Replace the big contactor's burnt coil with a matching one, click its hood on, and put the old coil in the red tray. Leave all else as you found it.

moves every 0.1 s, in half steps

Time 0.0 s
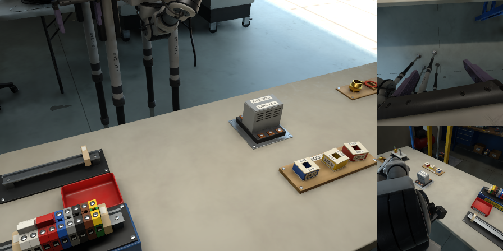C537 R419599511500600500417500444110e502575511

hold
R515500494497498499500
R537500484495494498500
R564500473492490497500
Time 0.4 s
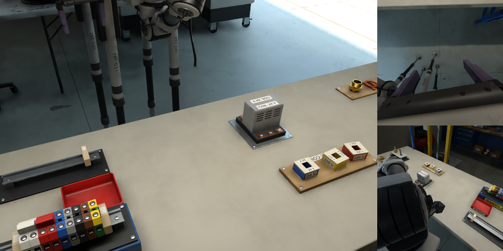C537 R424598509501600497419499441110e505576512

R584500462488486497500
R595500458484480494500
R599500456482476493500
R599498456479476492500
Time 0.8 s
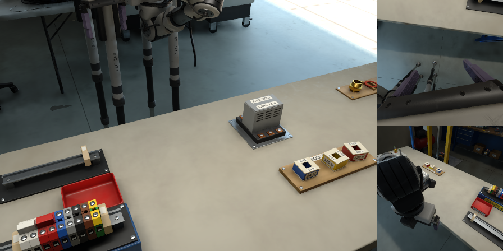C537 R442599501505599487427495432110e520578519

R598498454477474492500
R599498456476474490500
R599498456476474490500e557488574
R599498456479474492500e553480584
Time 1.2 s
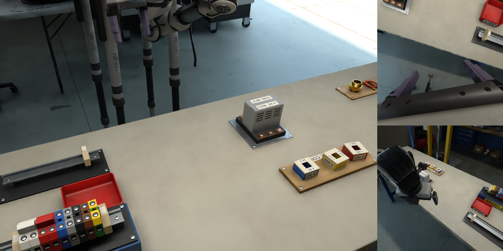C537 R465598490516594471443485419110e533579531

R599498458480476493500
R596500459482478493500
R588500463484482494500
R570498470490488496500
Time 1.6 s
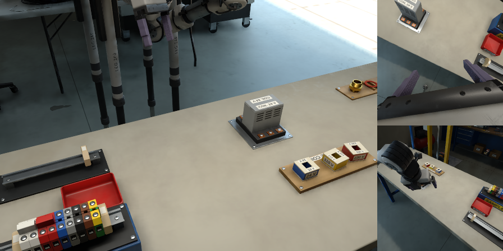C537 R483598482524590463454477414110e542581543

R550498479495492498500e515504526
R528500488497496497500e508494523
R509500496e503494512
Re502498504
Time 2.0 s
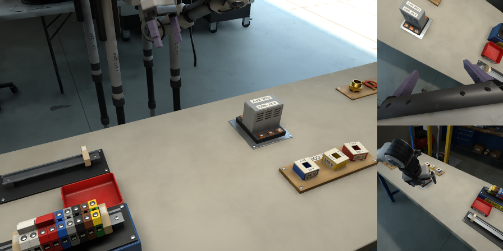C537 R490598479527588461456475413110e544581547

hold
R500500500
B504499500
B515496500
B530491500
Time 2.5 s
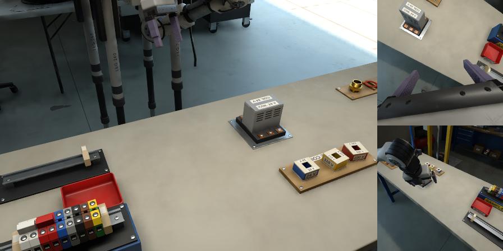C537 R490597478527588461456475414110e545581545

B543487500
B552485500
B557484500
B556484500
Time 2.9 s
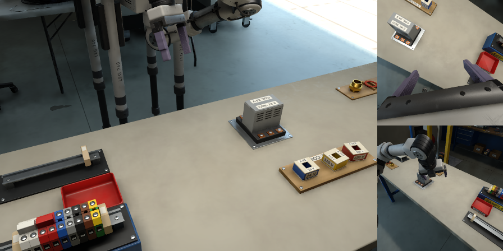C537 R497598456527588461456475413110e552581524

B551486500
B541489500
B529492500
B514496500
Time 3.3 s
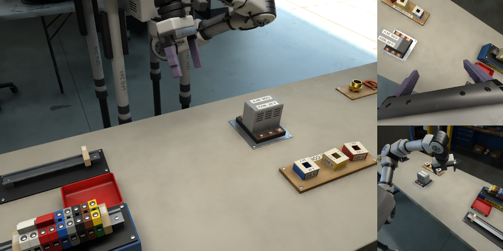C537 R504598438527588462456476413110e558581506

hold
hold
hold
hold
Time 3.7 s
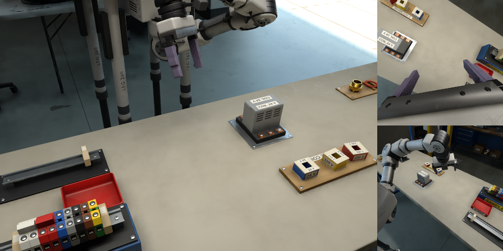C537 R504598438527588461456475413110e558581505

hold
hold
R525504509502494504500
R553512519505486507500
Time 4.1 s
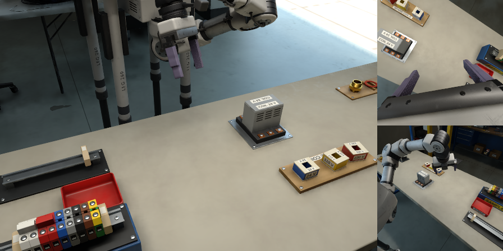C537 R504598438527588462457475413110e559581506

R578518530507478512500e530506570
R591522535510470518500e530508581
R597526539513462521500e529518574
R598534537514458522500e519508577
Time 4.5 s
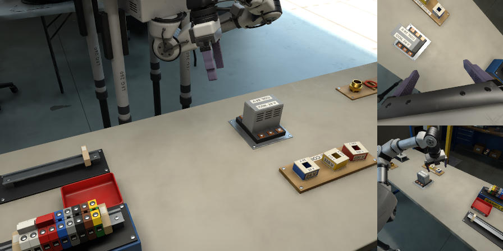C537 R524603445523594474481479404110e566585521

R595536536514454522500e513506573
R593538539514454522500e516522558
R589546536514456522500e516528548
R586552533514458522500e506508554
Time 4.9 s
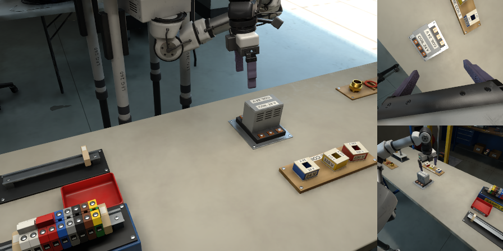C537 R544611452512599490516489402110e569589535

R576556531512464519500e503508549
R566556527510472513500e509522535
R546550517507482510500e509526522
R528536510502488506500e506520515
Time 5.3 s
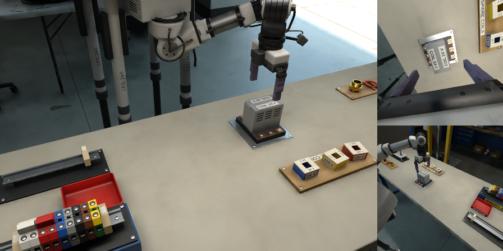C537 R558623458501600499538499407110e571592543

R511518506
R503504501
hold
hold
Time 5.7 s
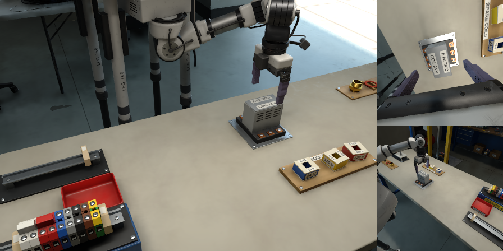C537 R560625458500600499540499408110e571594544

R497518499502500499472
R497540499
R497560499
R500570500
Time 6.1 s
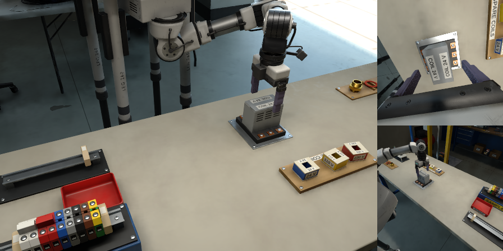C537 R559635458501600500540500408095e572597544

R500570500
R500558500
R498542501
R500528500
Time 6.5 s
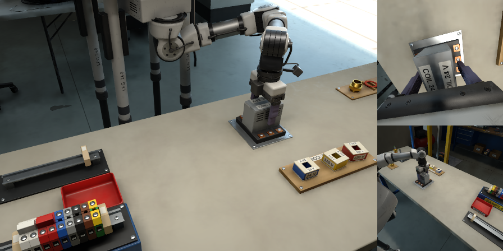C537 R559646458500600500540500408082e574603545

R500514500
hold
hold
R500500500500502500462
hold
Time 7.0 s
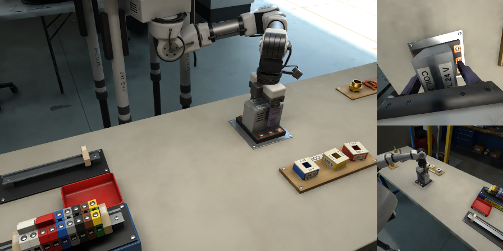C537 R559647458500600500540500408082e574604545

hold
hold
hold
hold
hold
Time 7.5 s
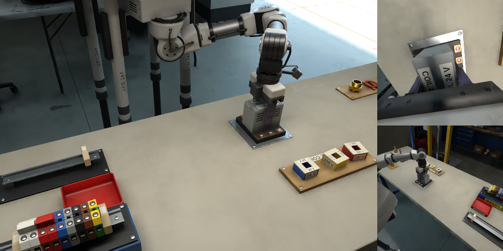C537 R559647458500600500539500408058e574604546

hold
R501488497
R501472497
R501446497
R501428497500500500500
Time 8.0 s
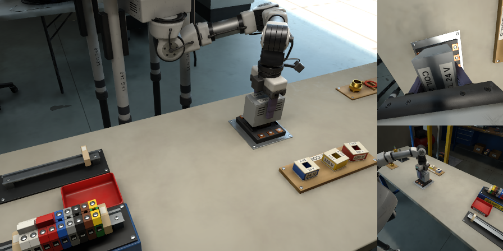C537 R559640458500600500539500408058e573601545

R502416499
R505408502
R523420503
R547444504
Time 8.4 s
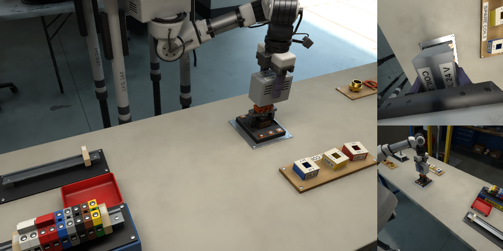C537 R563623458500600500539500408058e571593543

R573474504
R592498507e498494510
R599520508e497490512
R597532509e500502506
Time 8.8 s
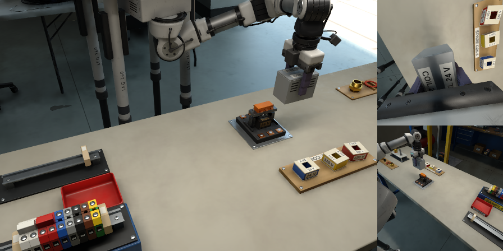C537 R582623459500600500539500408058e570591544

R588550508
R577566507
R558580504
R542590502
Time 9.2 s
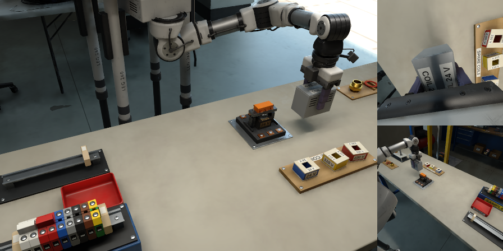C537 R597638460500600500540500408058e573598545

R525586502
R510572502
R502550499
R500532500500500500524
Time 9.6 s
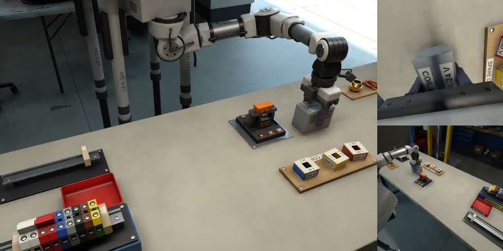C537 R599652460500600500540500408058e574606546

hold
R498504501
hold
R500500500
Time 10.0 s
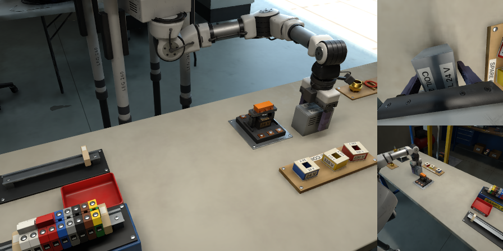C537 R599653461500600500540500408082e575607546

hold
hold
hold
R500474500
R497444499
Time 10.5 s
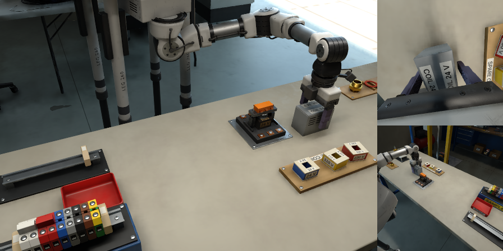C537 R599649461500600500540500408082e574606546

R493416499
R488400498500498500476
R475396498
R459404496
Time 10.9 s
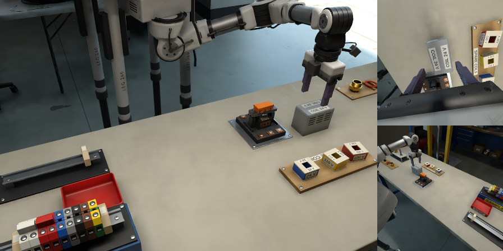C537 R595628460500600500540500408066e572596544

R435424495
R414448493
R402480494
R399510493
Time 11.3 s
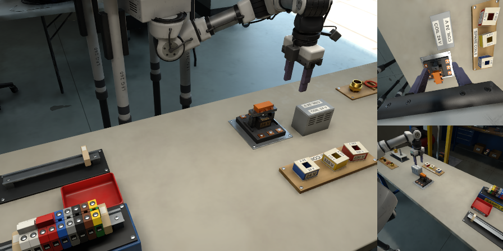C537 R576620459501600500540500408058e569589544

R403534491
R412550492
R438566496
R464574498
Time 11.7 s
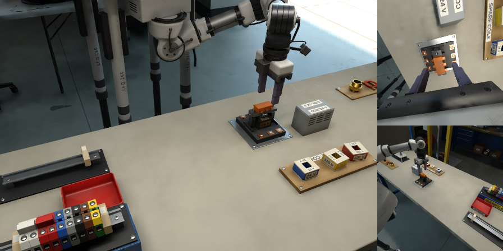C537 R561629458501600501540500408058e570591545

R487564499
R496544500
R500522500
hold
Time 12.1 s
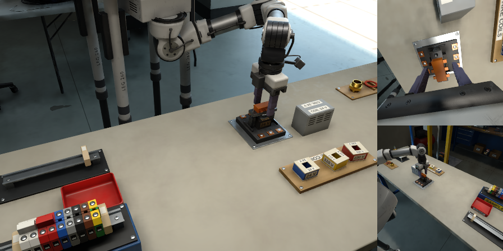C537 R559639458500600500540500408058e572596546

R500500500
R500500500500500500470
hold
hold
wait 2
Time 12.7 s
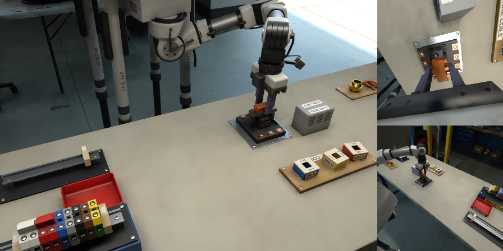C537 R559640458500600501540500408040e572596546

hold
hold
hold
R500480500
R497460497
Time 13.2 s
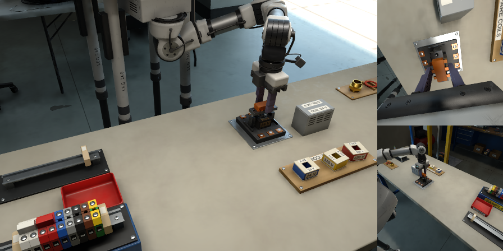C537 R559638458500600501540501408040e572595546

R478452490
R456460477
R429476467
R412494461
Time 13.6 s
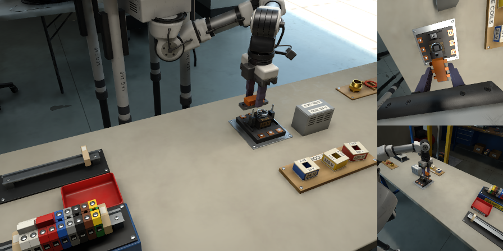C537 R548630453500600501540500408039e570590540

R409518460
R417542463
R436566471
R455584480e506522469
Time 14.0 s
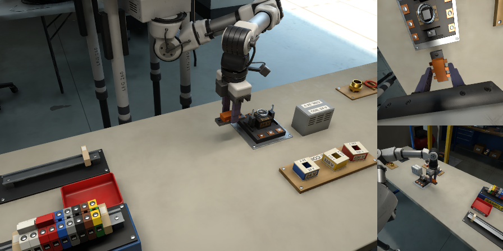C537 R532641446500600501540501408039e569590528

R476584489
R490574496
R497554499
R498534501498500501519
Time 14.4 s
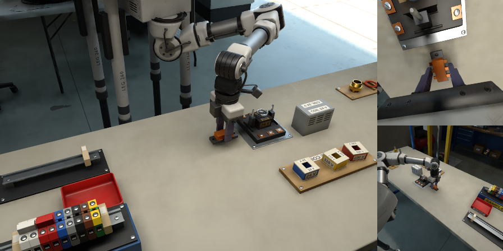C537 R529656445500600500540500409039e571595525

R501514502
hold
hold
R500500500
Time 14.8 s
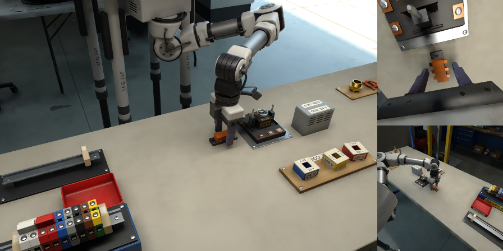C537 R529657445500600500540500409058e571596525

hold
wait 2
R500476500
R505454502
R526440511
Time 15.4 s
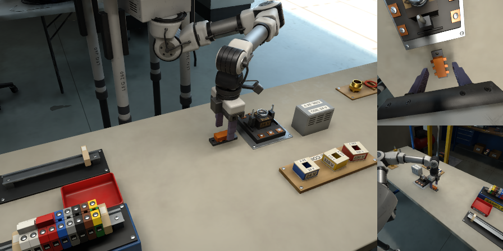C537 R530652445500600500540500408058e571594526

R548442521500500500496
R568456532
R581472537
R588482539
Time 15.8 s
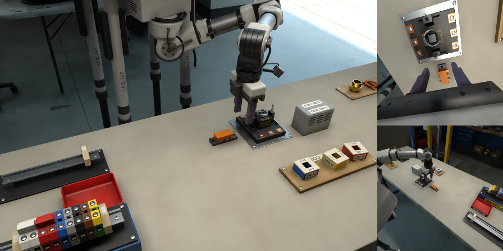C537 R543642451500600500540500408054e571593537

R585486536
R567498530
R549514523502500499500
R527524512
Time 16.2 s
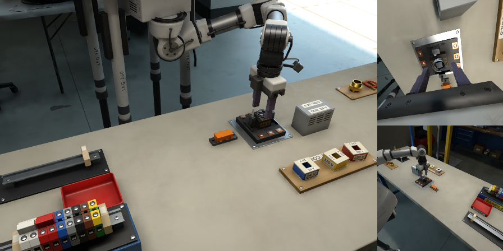C537 R559642458500600500540500408054e572595546

R508526503
R500518500
hold
hold
R500500500500500500472
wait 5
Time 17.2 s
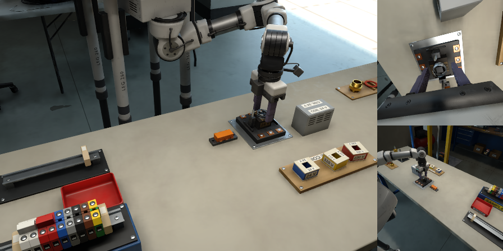C537 R559645458500600500540500408054e572597547

hold
hold
hold
hold
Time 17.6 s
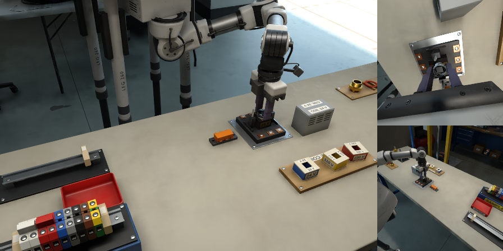C537 R559645458500600500540500408033e572597547

hold
R500500500500500500492
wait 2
R500480500
R502458504
R510446518
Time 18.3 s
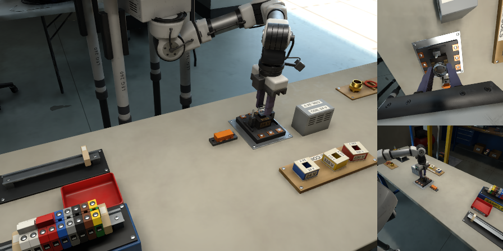C537 R560640459500600500540500408033e572595547

R522448536
R538466560
R549492575
R551518580
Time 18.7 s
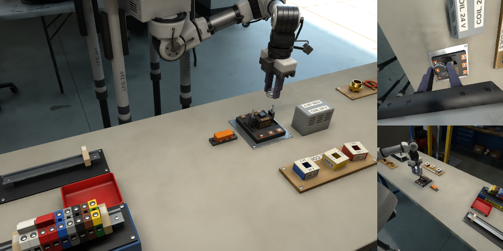C537 R568634472500600500540500408033e570594558

R547540576
R539564562
R528580545
R515580526
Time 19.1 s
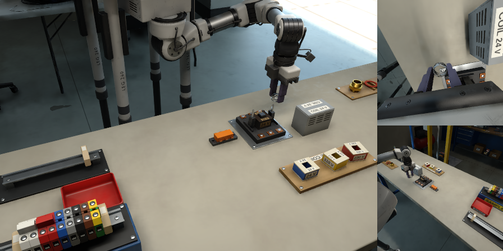C537 R576649484500600500540500408033e568603571

R507568512
R502550504
R500532500500500500532
R500516500
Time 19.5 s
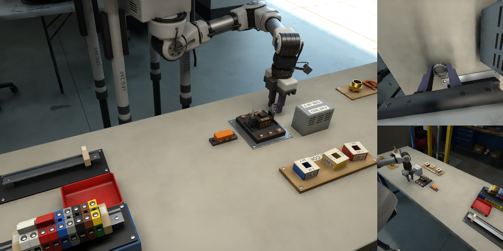C537 R576658485500600500540500408033e568609574

R500504500
hold
hold
hold
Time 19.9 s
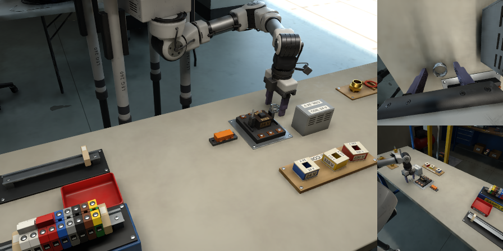C537 R576658485500600500540500408065e568609574

hold
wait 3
R500474500
R499446498
R494422492
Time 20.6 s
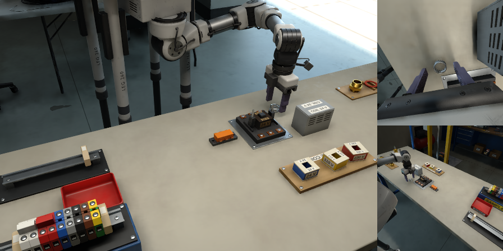C537 R576653485500600500540500408065e568606573

R487410479
R475414461
R464432441
R455464424
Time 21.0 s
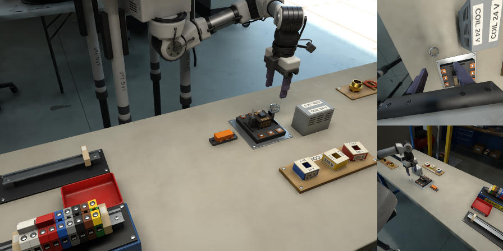C537 R571635477500600500540500408065e569596564

R448494418
R450524423
R457546435
R473564457
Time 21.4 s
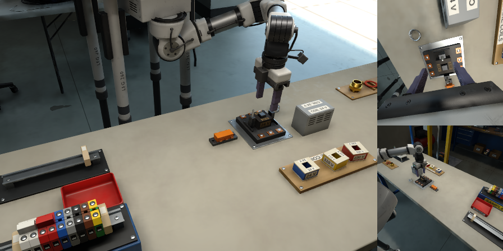C537 R561639461500600501540501408065e571595549

R487570479
R498560494
R500540500
R500520500
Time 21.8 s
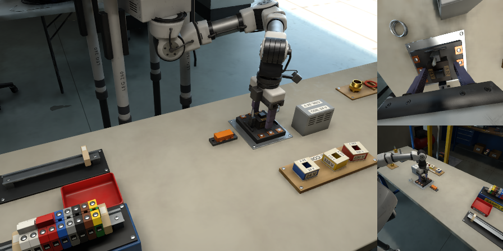C537 R559651458500600500540500408065e573600546

hold
hold
R501500502499500498470
hold
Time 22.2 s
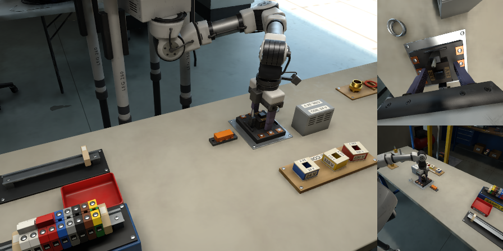C537 R559652458500600500540500408065e573601547

hold
hold
hold
hold
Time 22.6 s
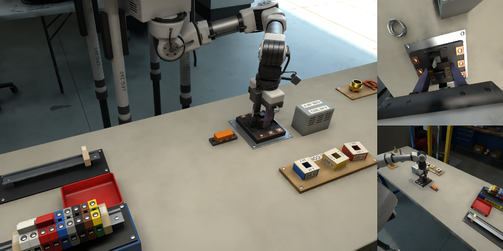C537 R559652458500600500540500408046e573601547

hold
hold
R499476498
R499450498
R497422497
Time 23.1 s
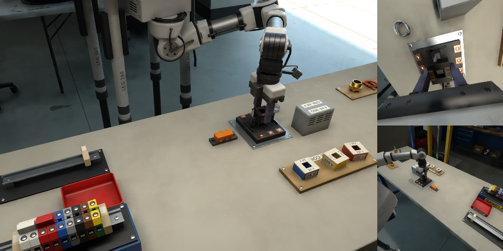C537 R559645458500600500540500408046e573598547

R492406492
R474402480
R453414470
R431440455e480452443
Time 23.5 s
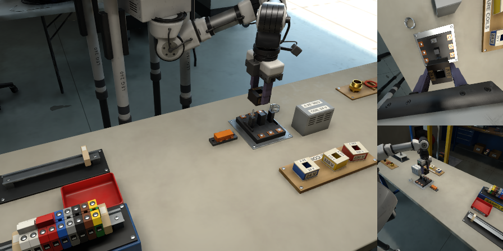C537 R554628455500600500540500408046e569588541

R418466446e481462434
R411490440e486480426
R411508440e496512413
R411516440e493518412
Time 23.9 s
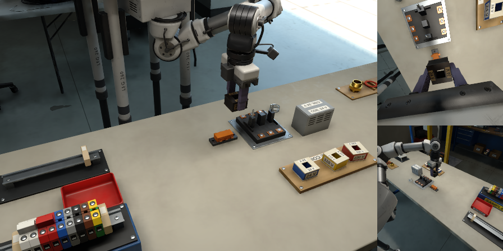C537 R535625443501600500540500408046e566584525

R410520441
R410520441
R410518442
R412518442e470522408
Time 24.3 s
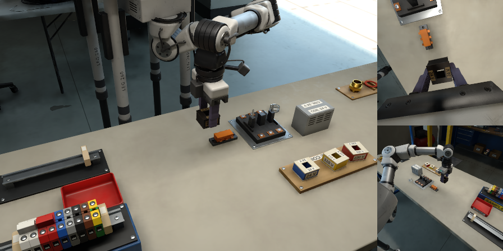C537 R516629430500600501540500408046e561585506

R412518442e467530407
R411520440
R410520441
R410520442
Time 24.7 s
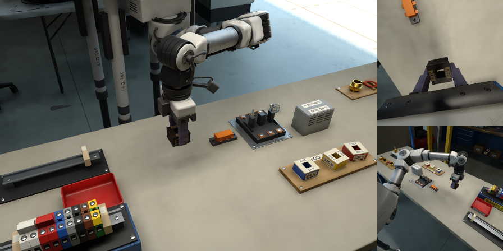C537 R494634416500600501540501408046e551589487

R412518442
R412518442
R410518442
R411520440
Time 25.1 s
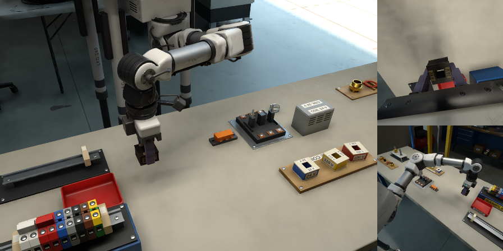C537 R477638405500600501540501408046e536591471

R411520440
R412518442
R412518442
R418518444
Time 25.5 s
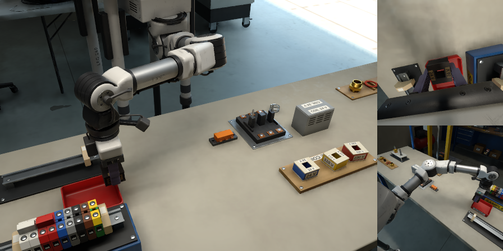C537 R456643391500600501540501408046e517595459

R424516450497500499500
R442510461
R463506474
R485502485
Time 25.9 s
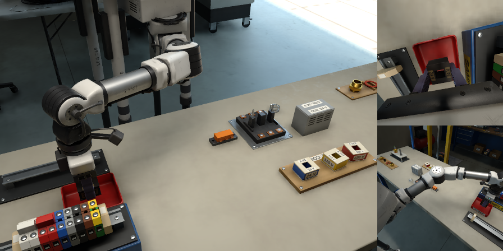C537 R444645384501600500540500408046e501598453

hold
hold
R501498502
R501500502
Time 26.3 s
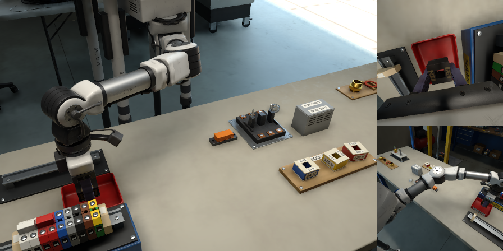C537 R444645383500600500540500408046e500598453

R500516500
R502534499
R503544501
R501544502
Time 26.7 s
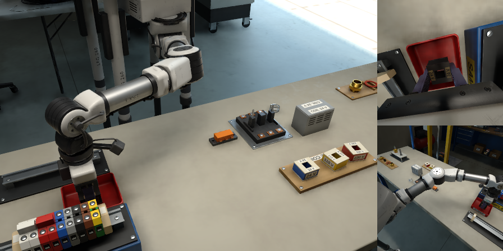C537 R445653384500600500540500408046e501601453

R500534500
R500524500500500500516
hold
R500502500
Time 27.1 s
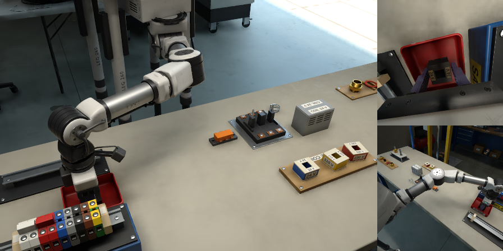C537 R445657384500600500540500408060e502603452

hold
hold
hold
R500472500
R502444499
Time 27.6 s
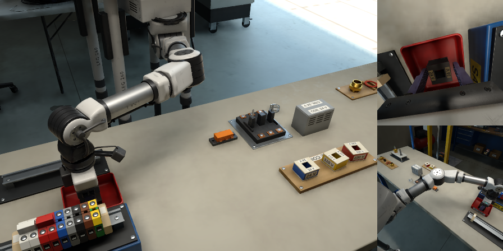C537 R445655383500600500540500408062e502603452

R507418501
R517406504
R538410508
R562424513
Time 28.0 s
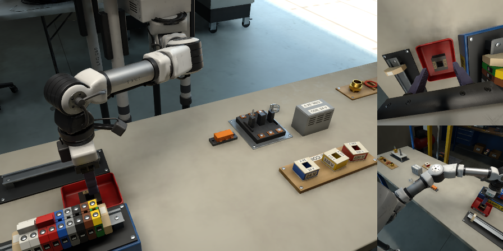C537 R449636384500600500540500408062e502594455

R585450516
R597472518
R604492519
R604504519501502502500
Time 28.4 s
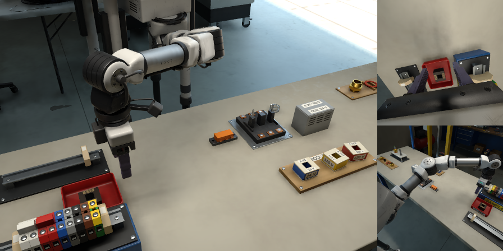C537 R469629388500600500540500408062e517590461

R604512519
R604516519
R604516519
R604514519
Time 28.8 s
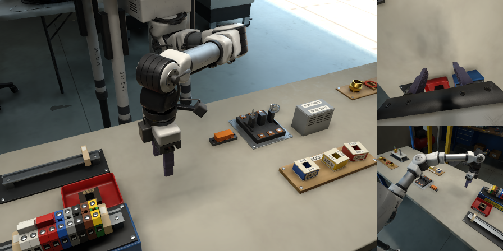C537 R491632392499600500539500408062e534591469

R604514519
R604514519
R604514519
R604514519
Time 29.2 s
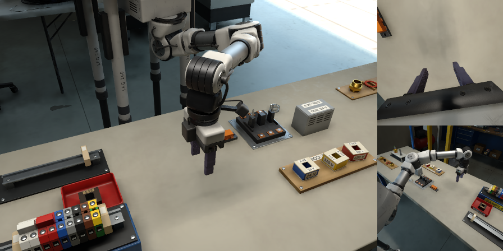C537 R513635396499600500539500408062e546593478

R604514521
R604514521502502499500
R604514519
R604514519
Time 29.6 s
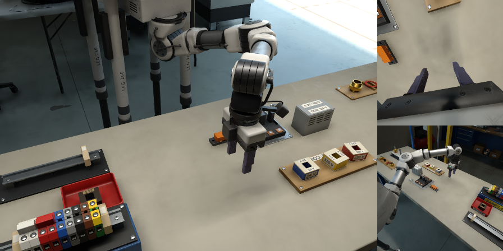C537 R536638400499600500538500408062e554595486

R604516519
R604516519
R604514519
R604514521
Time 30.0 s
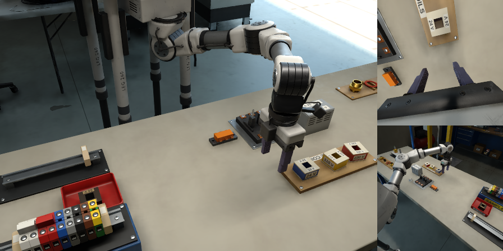C537 R558641403499600500538500408062e559598492

R597514520
R588512517
R566508513
R545506509
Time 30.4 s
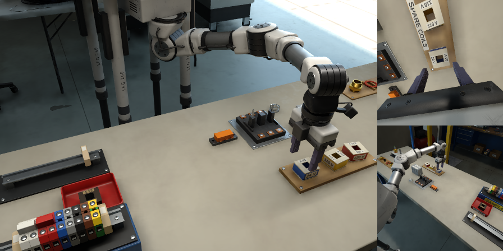C537 R577644407499600500538500408062e561601494

R521502504
hold
R500500500
hold
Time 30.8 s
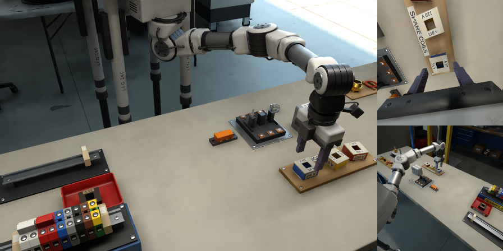C537 R580644407500600500538500408062e561601494

R500504500
R499524498
R499546498
R499552498
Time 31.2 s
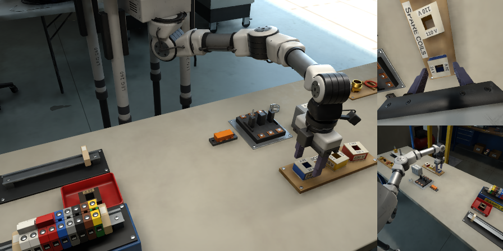C537 R579651407500600500539500408062e562603494

R500540500
R500522500
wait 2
R500500500500500500472
hold
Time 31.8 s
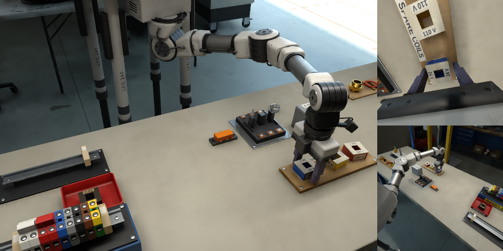C537 R580655407500600500539500408062e563606495

hold
hold
hold
hold
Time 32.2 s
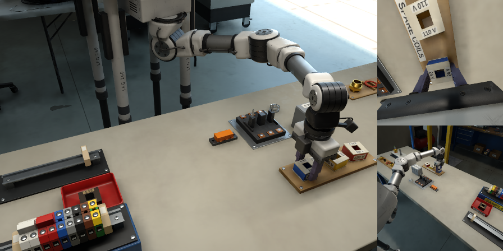C537 R580655407500600500539500408046e563606495

hold
hold
R498478505
R494456516
R482448545
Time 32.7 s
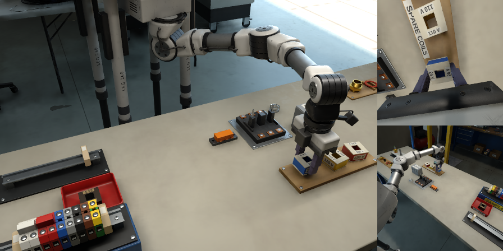C537 R578649409500600500539500408046e563604496

R470454573
R463460592
R461462597
R460462600501498502500
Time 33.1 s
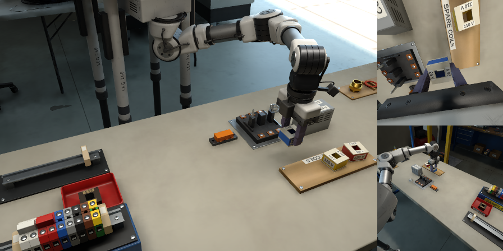C537 R571641429501600500539499408046e569597515

R460464600
R459464598
R460468595
R465486587
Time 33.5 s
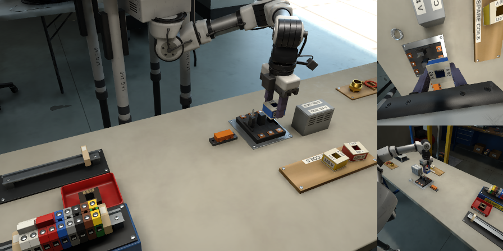C537 R563634450501600499539499408046e571593536

R470506573
R480524545
R491530519
R498522505
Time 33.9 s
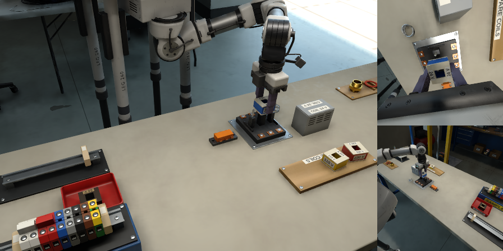C537 R559639458500600500539500408046e571594546

hold
hold
hold
R498510501
R498522501500498500500
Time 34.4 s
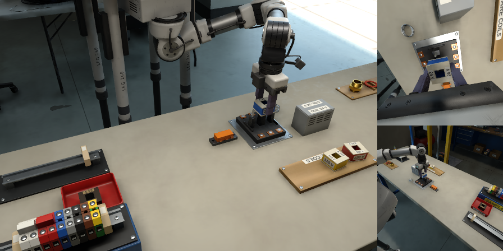C537 R559640458500600500539500408046e572595546

R500530500
R500532500
R499536498
R500538500
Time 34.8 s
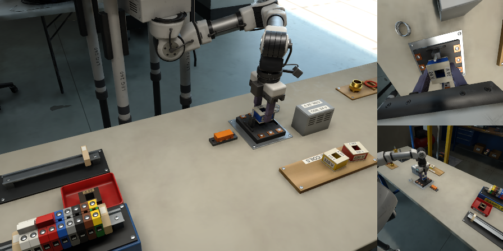C537 R559647458500600500540500408046e573599547

R500532500
R500522500
R500510500
hold
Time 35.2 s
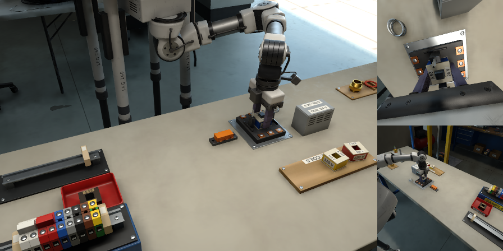C537 R559652458500600500540500408046e573601547

hold
R500504500500500500518
hold
hold
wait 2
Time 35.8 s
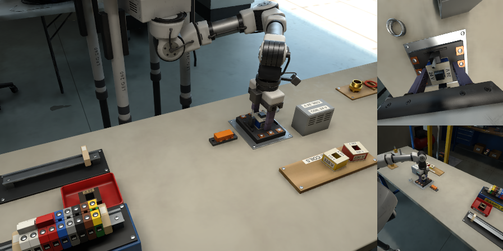C537 R559653458500600500540500408064e573601547

hold
R500498500
hold
hold
R501472502
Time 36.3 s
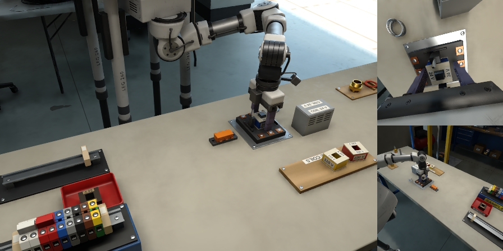C537 R559652458500600500540500408064e573601547

R504442505
R511420517
R523416534500500500490
R538436560
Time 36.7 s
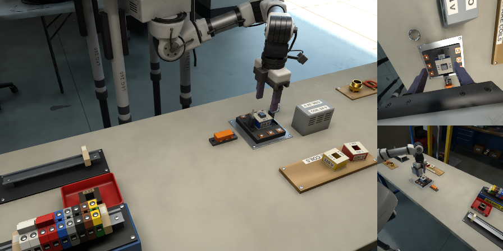C537 R563636463500600500540500408064e571595550

R549466579
R554502586
R552532582501500502500
R540560563
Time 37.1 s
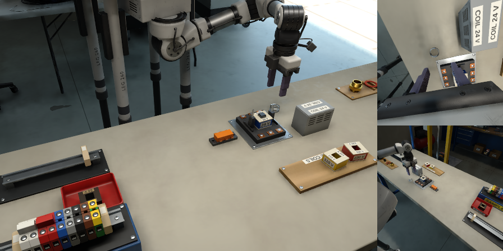C537 R574638481500600500540500409054e568598567

R526574541
R513566521
R503548507
R501524502
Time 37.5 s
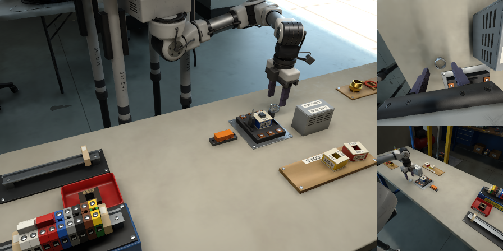C537 R576650485500600500540500408054e568606573

R500508500
hold
hold
R501518497
R501536497
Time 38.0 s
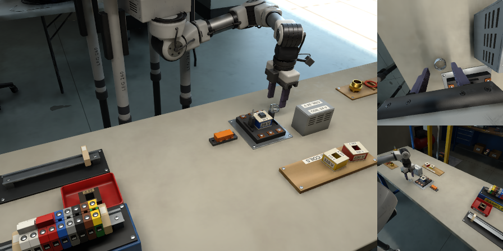C537 R576652485500600500540500408054e568607573

R499538498
R500530500
R500516500
hold
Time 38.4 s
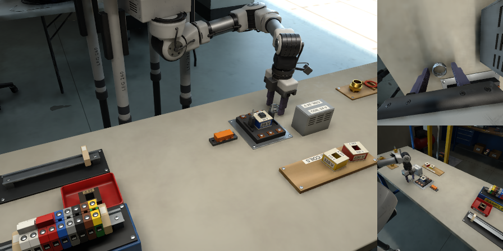C537 R576658484500600500540500409054e569610573

hold
R500500500500502500472
hold
hold
hold
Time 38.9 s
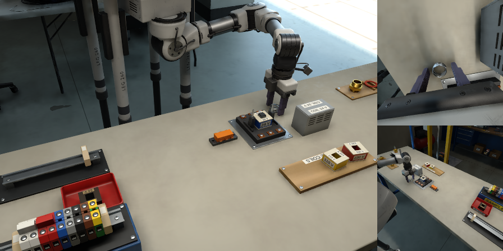C537 R576658484500600500540500408054e569610573

hold
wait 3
R500500500500500500492
hold
hold
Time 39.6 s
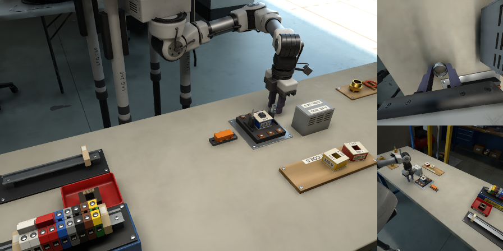C537 R576658484500600500540500408033e569610573

R500472500
R498442496
R491418484
R480410469
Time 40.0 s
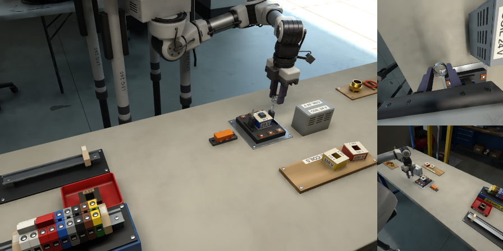C537 R576648483500600500540500408033e568605571

R467416449
R457430434
R449450422
R448472418e504462422
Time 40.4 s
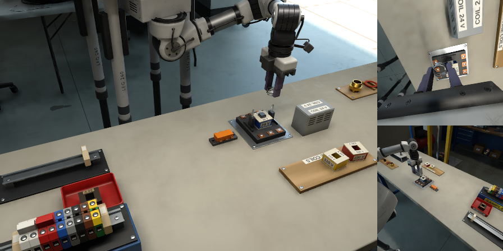C537 R567633470500600500540500408033e570595557

R455506430e505480435
R467532449e508504453
R481544471
R493540488
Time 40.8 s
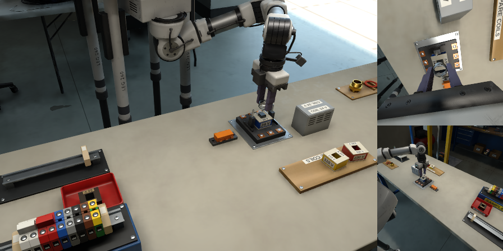C537 R559638458500600500539501408033e571593546

R497522497
R500508500
hold
hold
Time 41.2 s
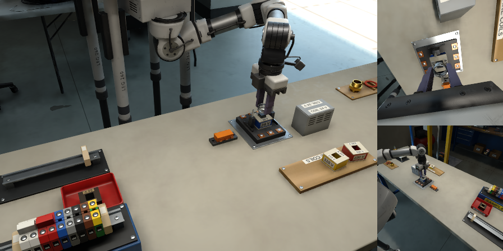C537 R559640458499600500539500408033e572595546

R501512502
R501524502
R500526500
R500522500
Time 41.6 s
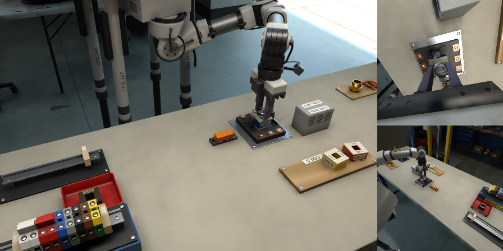C537 R559645458499600500539500408033e572597547

R500512500499500498500
hold
R500500500
hold
R500500500500500500526
hold
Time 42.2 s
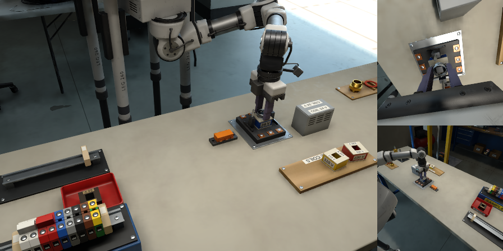C537 R559646458500600500540500408033e572597547

hold
hold
hold
hold
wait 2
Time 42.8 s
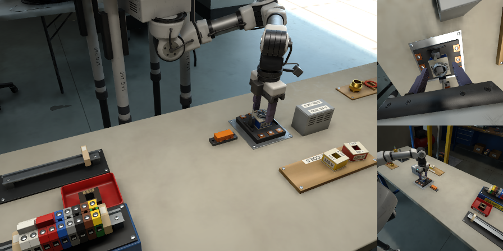C537 R559646458500600500540500408059e572597547

R497484499
R490470496
R465478484
R441498473
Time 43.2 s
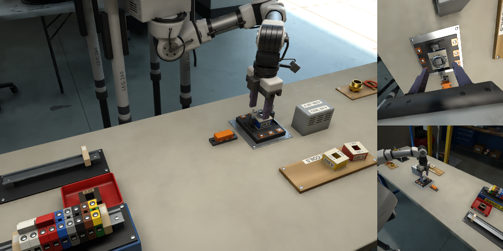C537 R554642456500600500540500408059e572595545

R422514464
R414522461
R416524462
R425522467
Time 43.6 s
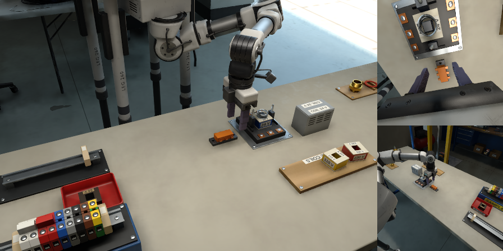C537 R538646449501600500540500408059e571593533

R442516475
R463510483
R482504493
R494502496
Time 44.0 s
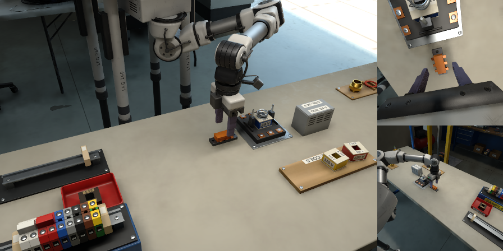C537 R529648445500600500540500408059e570593526

hold
hold
R500520500
R500538500
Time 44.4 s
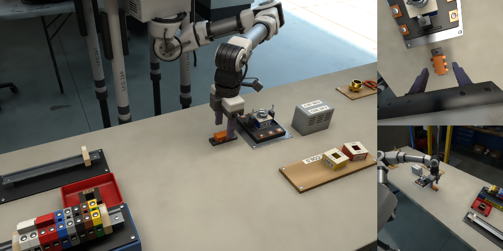C537 R529650445500600500540500408059e570594525

R500542500
R500532500
R500518500
hold
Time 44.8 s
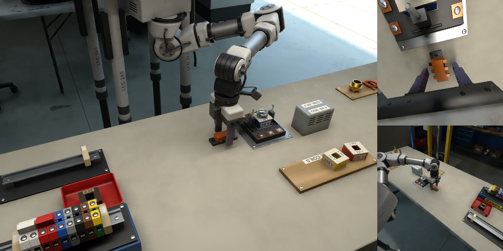C537 R529656445500600500540500408059e571597525

hold
R500498500500500500470
hold
R500500500
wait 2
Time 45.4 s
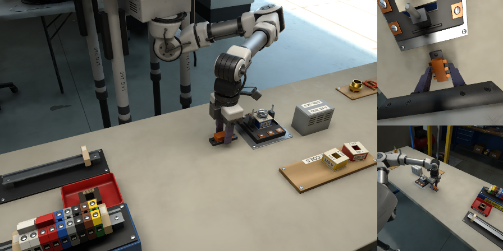C537 R529657445500600500540500408040e571597525

hold
hold
hold
R500476500
R503450501
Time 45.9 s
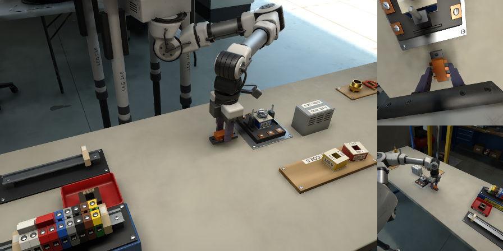C537 R529653445500600500539500408039e571596525

R510424504
R518410507
R535412516501498502500
R554426525
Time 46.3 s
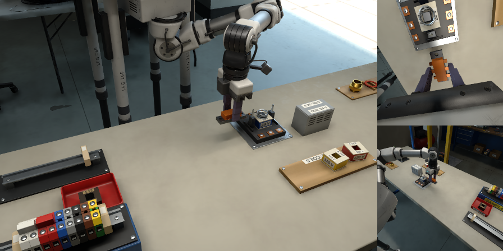C537 R535636448499600500540500409039e569589529

R573450534
R584472538
R584492538
R573504534
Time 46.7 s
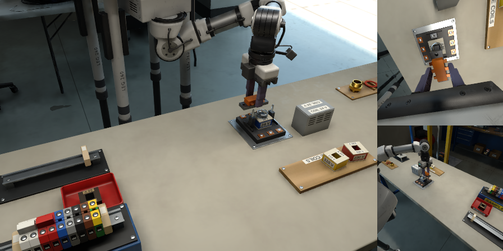C537 R552631455499600500540500409039e570590540

R557508526
R537506517
R518504507
R505500502
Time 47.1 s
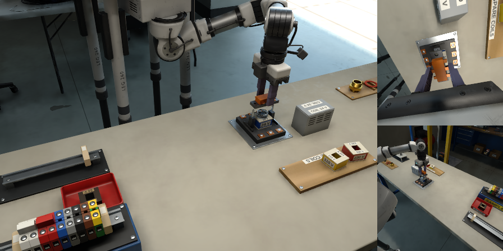C537 R559632458499600500540500409039e571593545

hold
hold
hold
R498512501
R498522501500502500500
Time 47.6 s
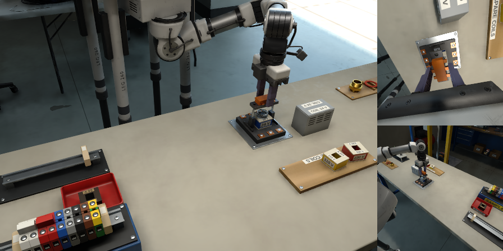C537 R559633458500600500540500409039e571593545

R500526500
R500526500
R500522500
R500518500
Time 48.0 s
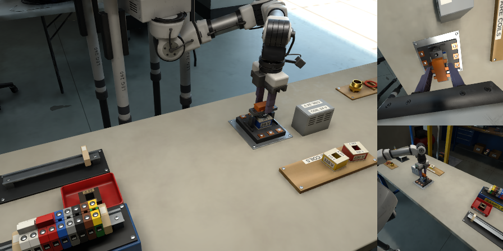C537 R559639458500600500540500408039e572596546

R500510500
hold
hold
R500502500500500500519
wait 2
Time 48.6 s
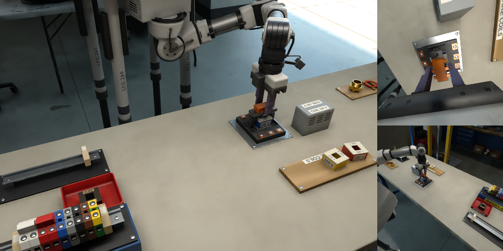C537 R559640458500600500540500408042e572596546

hold
hold
hold
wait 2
R500480500500500500524
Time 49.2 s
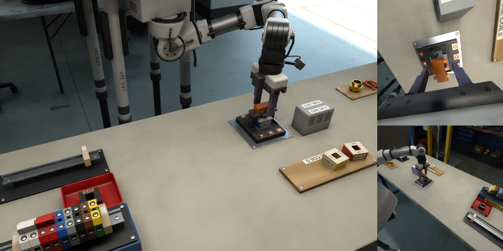C537 R559640458500600500540500408058e572597546

R507460501
R528458504
R552470504
R576488505
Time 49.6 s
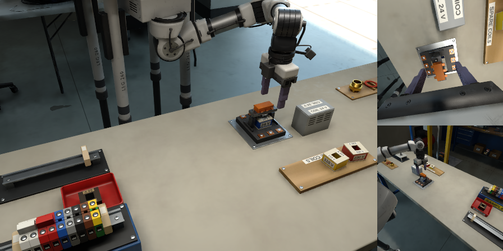C537 R567632459499600500540500408078e571594546

R592502507
R597510509
R597510509
R590508507501500497500
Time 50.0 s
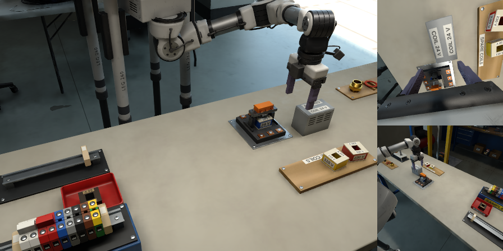C537 R587633460499600500540500408082e572597546

R580508505
R560506503
R538504503
R518502501
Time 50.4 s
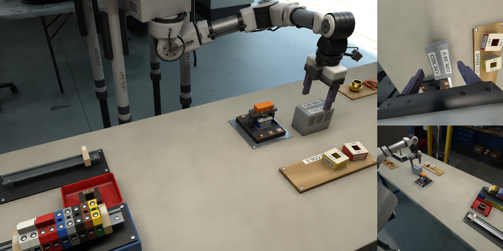C537 R599634461500600500540500408082e573598544

R506500500
hold
hold
R499524498
R501550497
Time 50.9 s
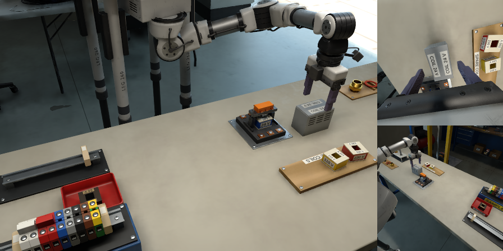C537 R599636460500600500540500408082e573599544

R502568499
R500572500
R498558501
R500540500
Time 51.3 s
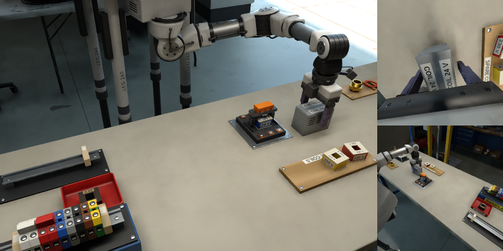C537 R599650460500600500540500408082e574606546

R500520500
hold
hold
R500500500500500500462
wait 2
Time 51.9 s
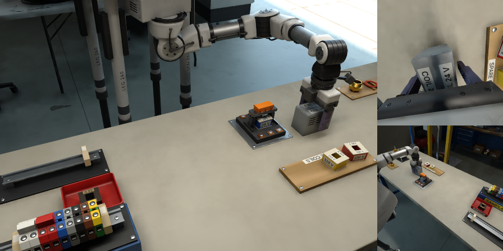C537 R599653460500600500540500408082e575607546

hold
hold
hold
hold
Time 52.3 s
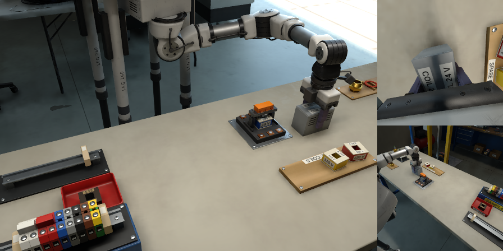C537 R599653460500600500540500408058e575607546

hold
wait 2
R500476500
R497450499
R488426498
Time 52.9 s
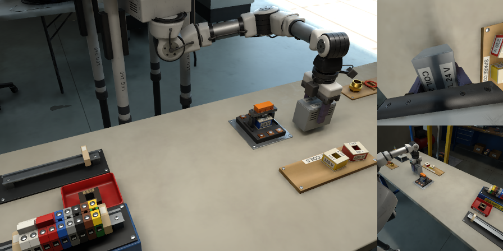C537 R599646460500600500540500408058e574605545

R478412499
R462412497
R444422496
R427440496
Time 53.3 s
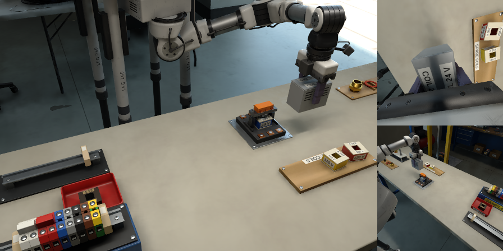C537 R589628460501600500540500408058e572595544

R415454495
R408470493
R405484492
R411496494
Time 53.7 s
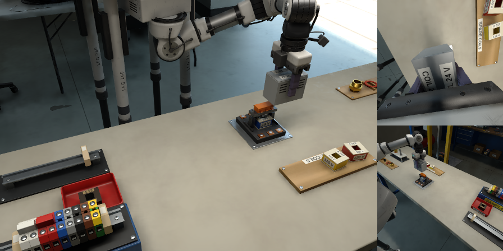C537 R569623459501600501540500408058e570590545

R422504494499498503500
R446512495
R469518498
R487514499
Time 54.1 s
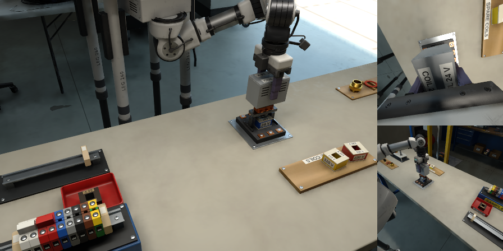C537 R559626458500600500540500409058e570590545

hold
hold
hold
R502512499500502500500e500500504
R503528501
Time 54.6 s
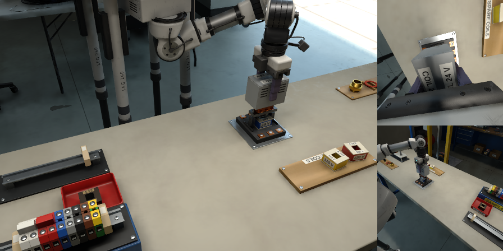C537 R559627458500600500540500408058e570590545

R501538502
R500544500
R500552500
R500558500
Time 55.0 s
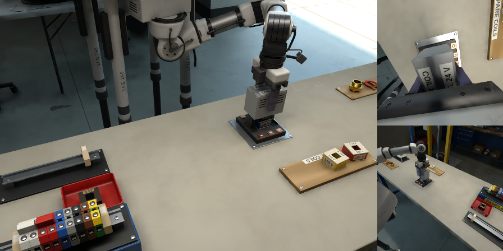C537 R559637458500600500540500408058e571594546

R500554500
R500546500
R500536500
R500528500
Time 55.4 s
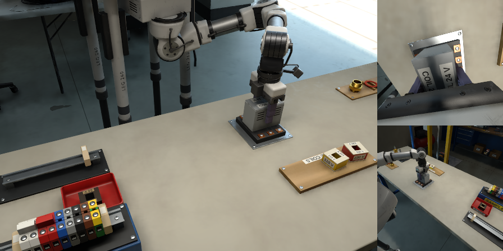C537 R559647458500600500540500408058e573599546

R500524500
R500532500500500500500
R500532500
R502530499
R502520499
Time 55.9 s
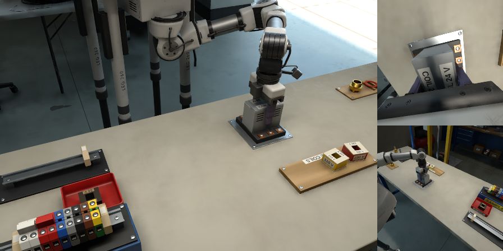C537 R559647458500600500540500408058e573599546

R502508499
R502502499
R502496499
hold
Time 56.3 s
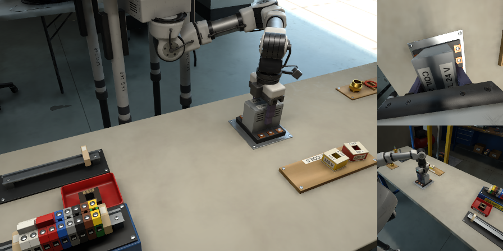C537 R559647458500600500540500408058e573599547

hold
R502496499500500500524
hold
hold
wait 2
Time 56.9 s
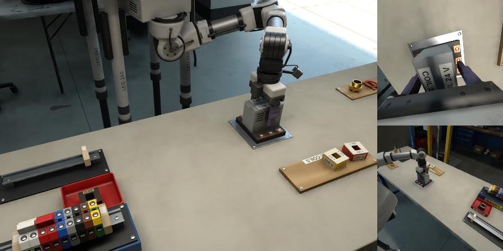C537 R559647458500600500540499408082e573599547

hold
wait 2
R498480501
R498456501
R500432500
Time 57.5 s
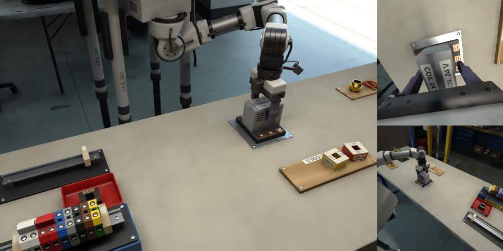C537 R559642458501600500540500408082e572597547

R499418503
R492412512501500502500
R485416521
R475434534
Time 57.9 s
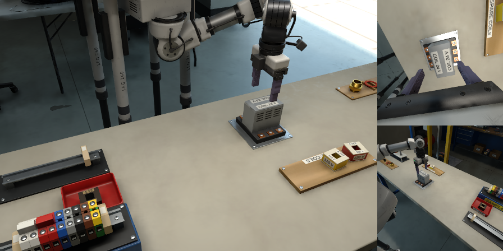C537 R557624461500600500540500408082e569589547

R471452540
R474470535
R482484525
R492494512
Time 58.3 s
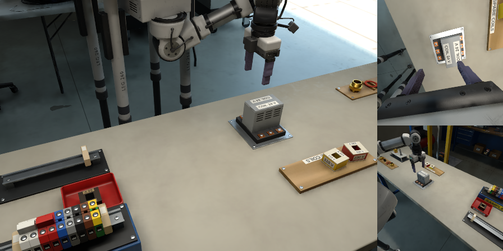C537 R552617468500600500540500408082e567586553

R497498503
hold
hold
hold
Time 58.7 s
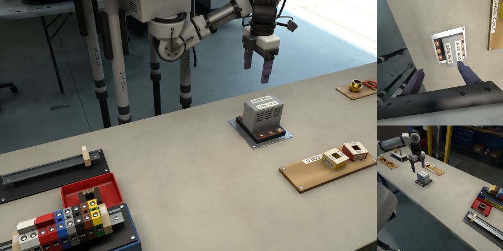C537 R552617469500600500540500408082e567585553

hold
hold
hold
hold
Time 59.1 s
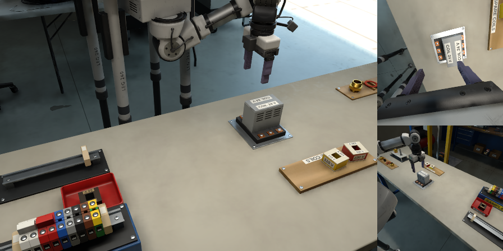C537 R552617469500600500540500408082e567585553

done
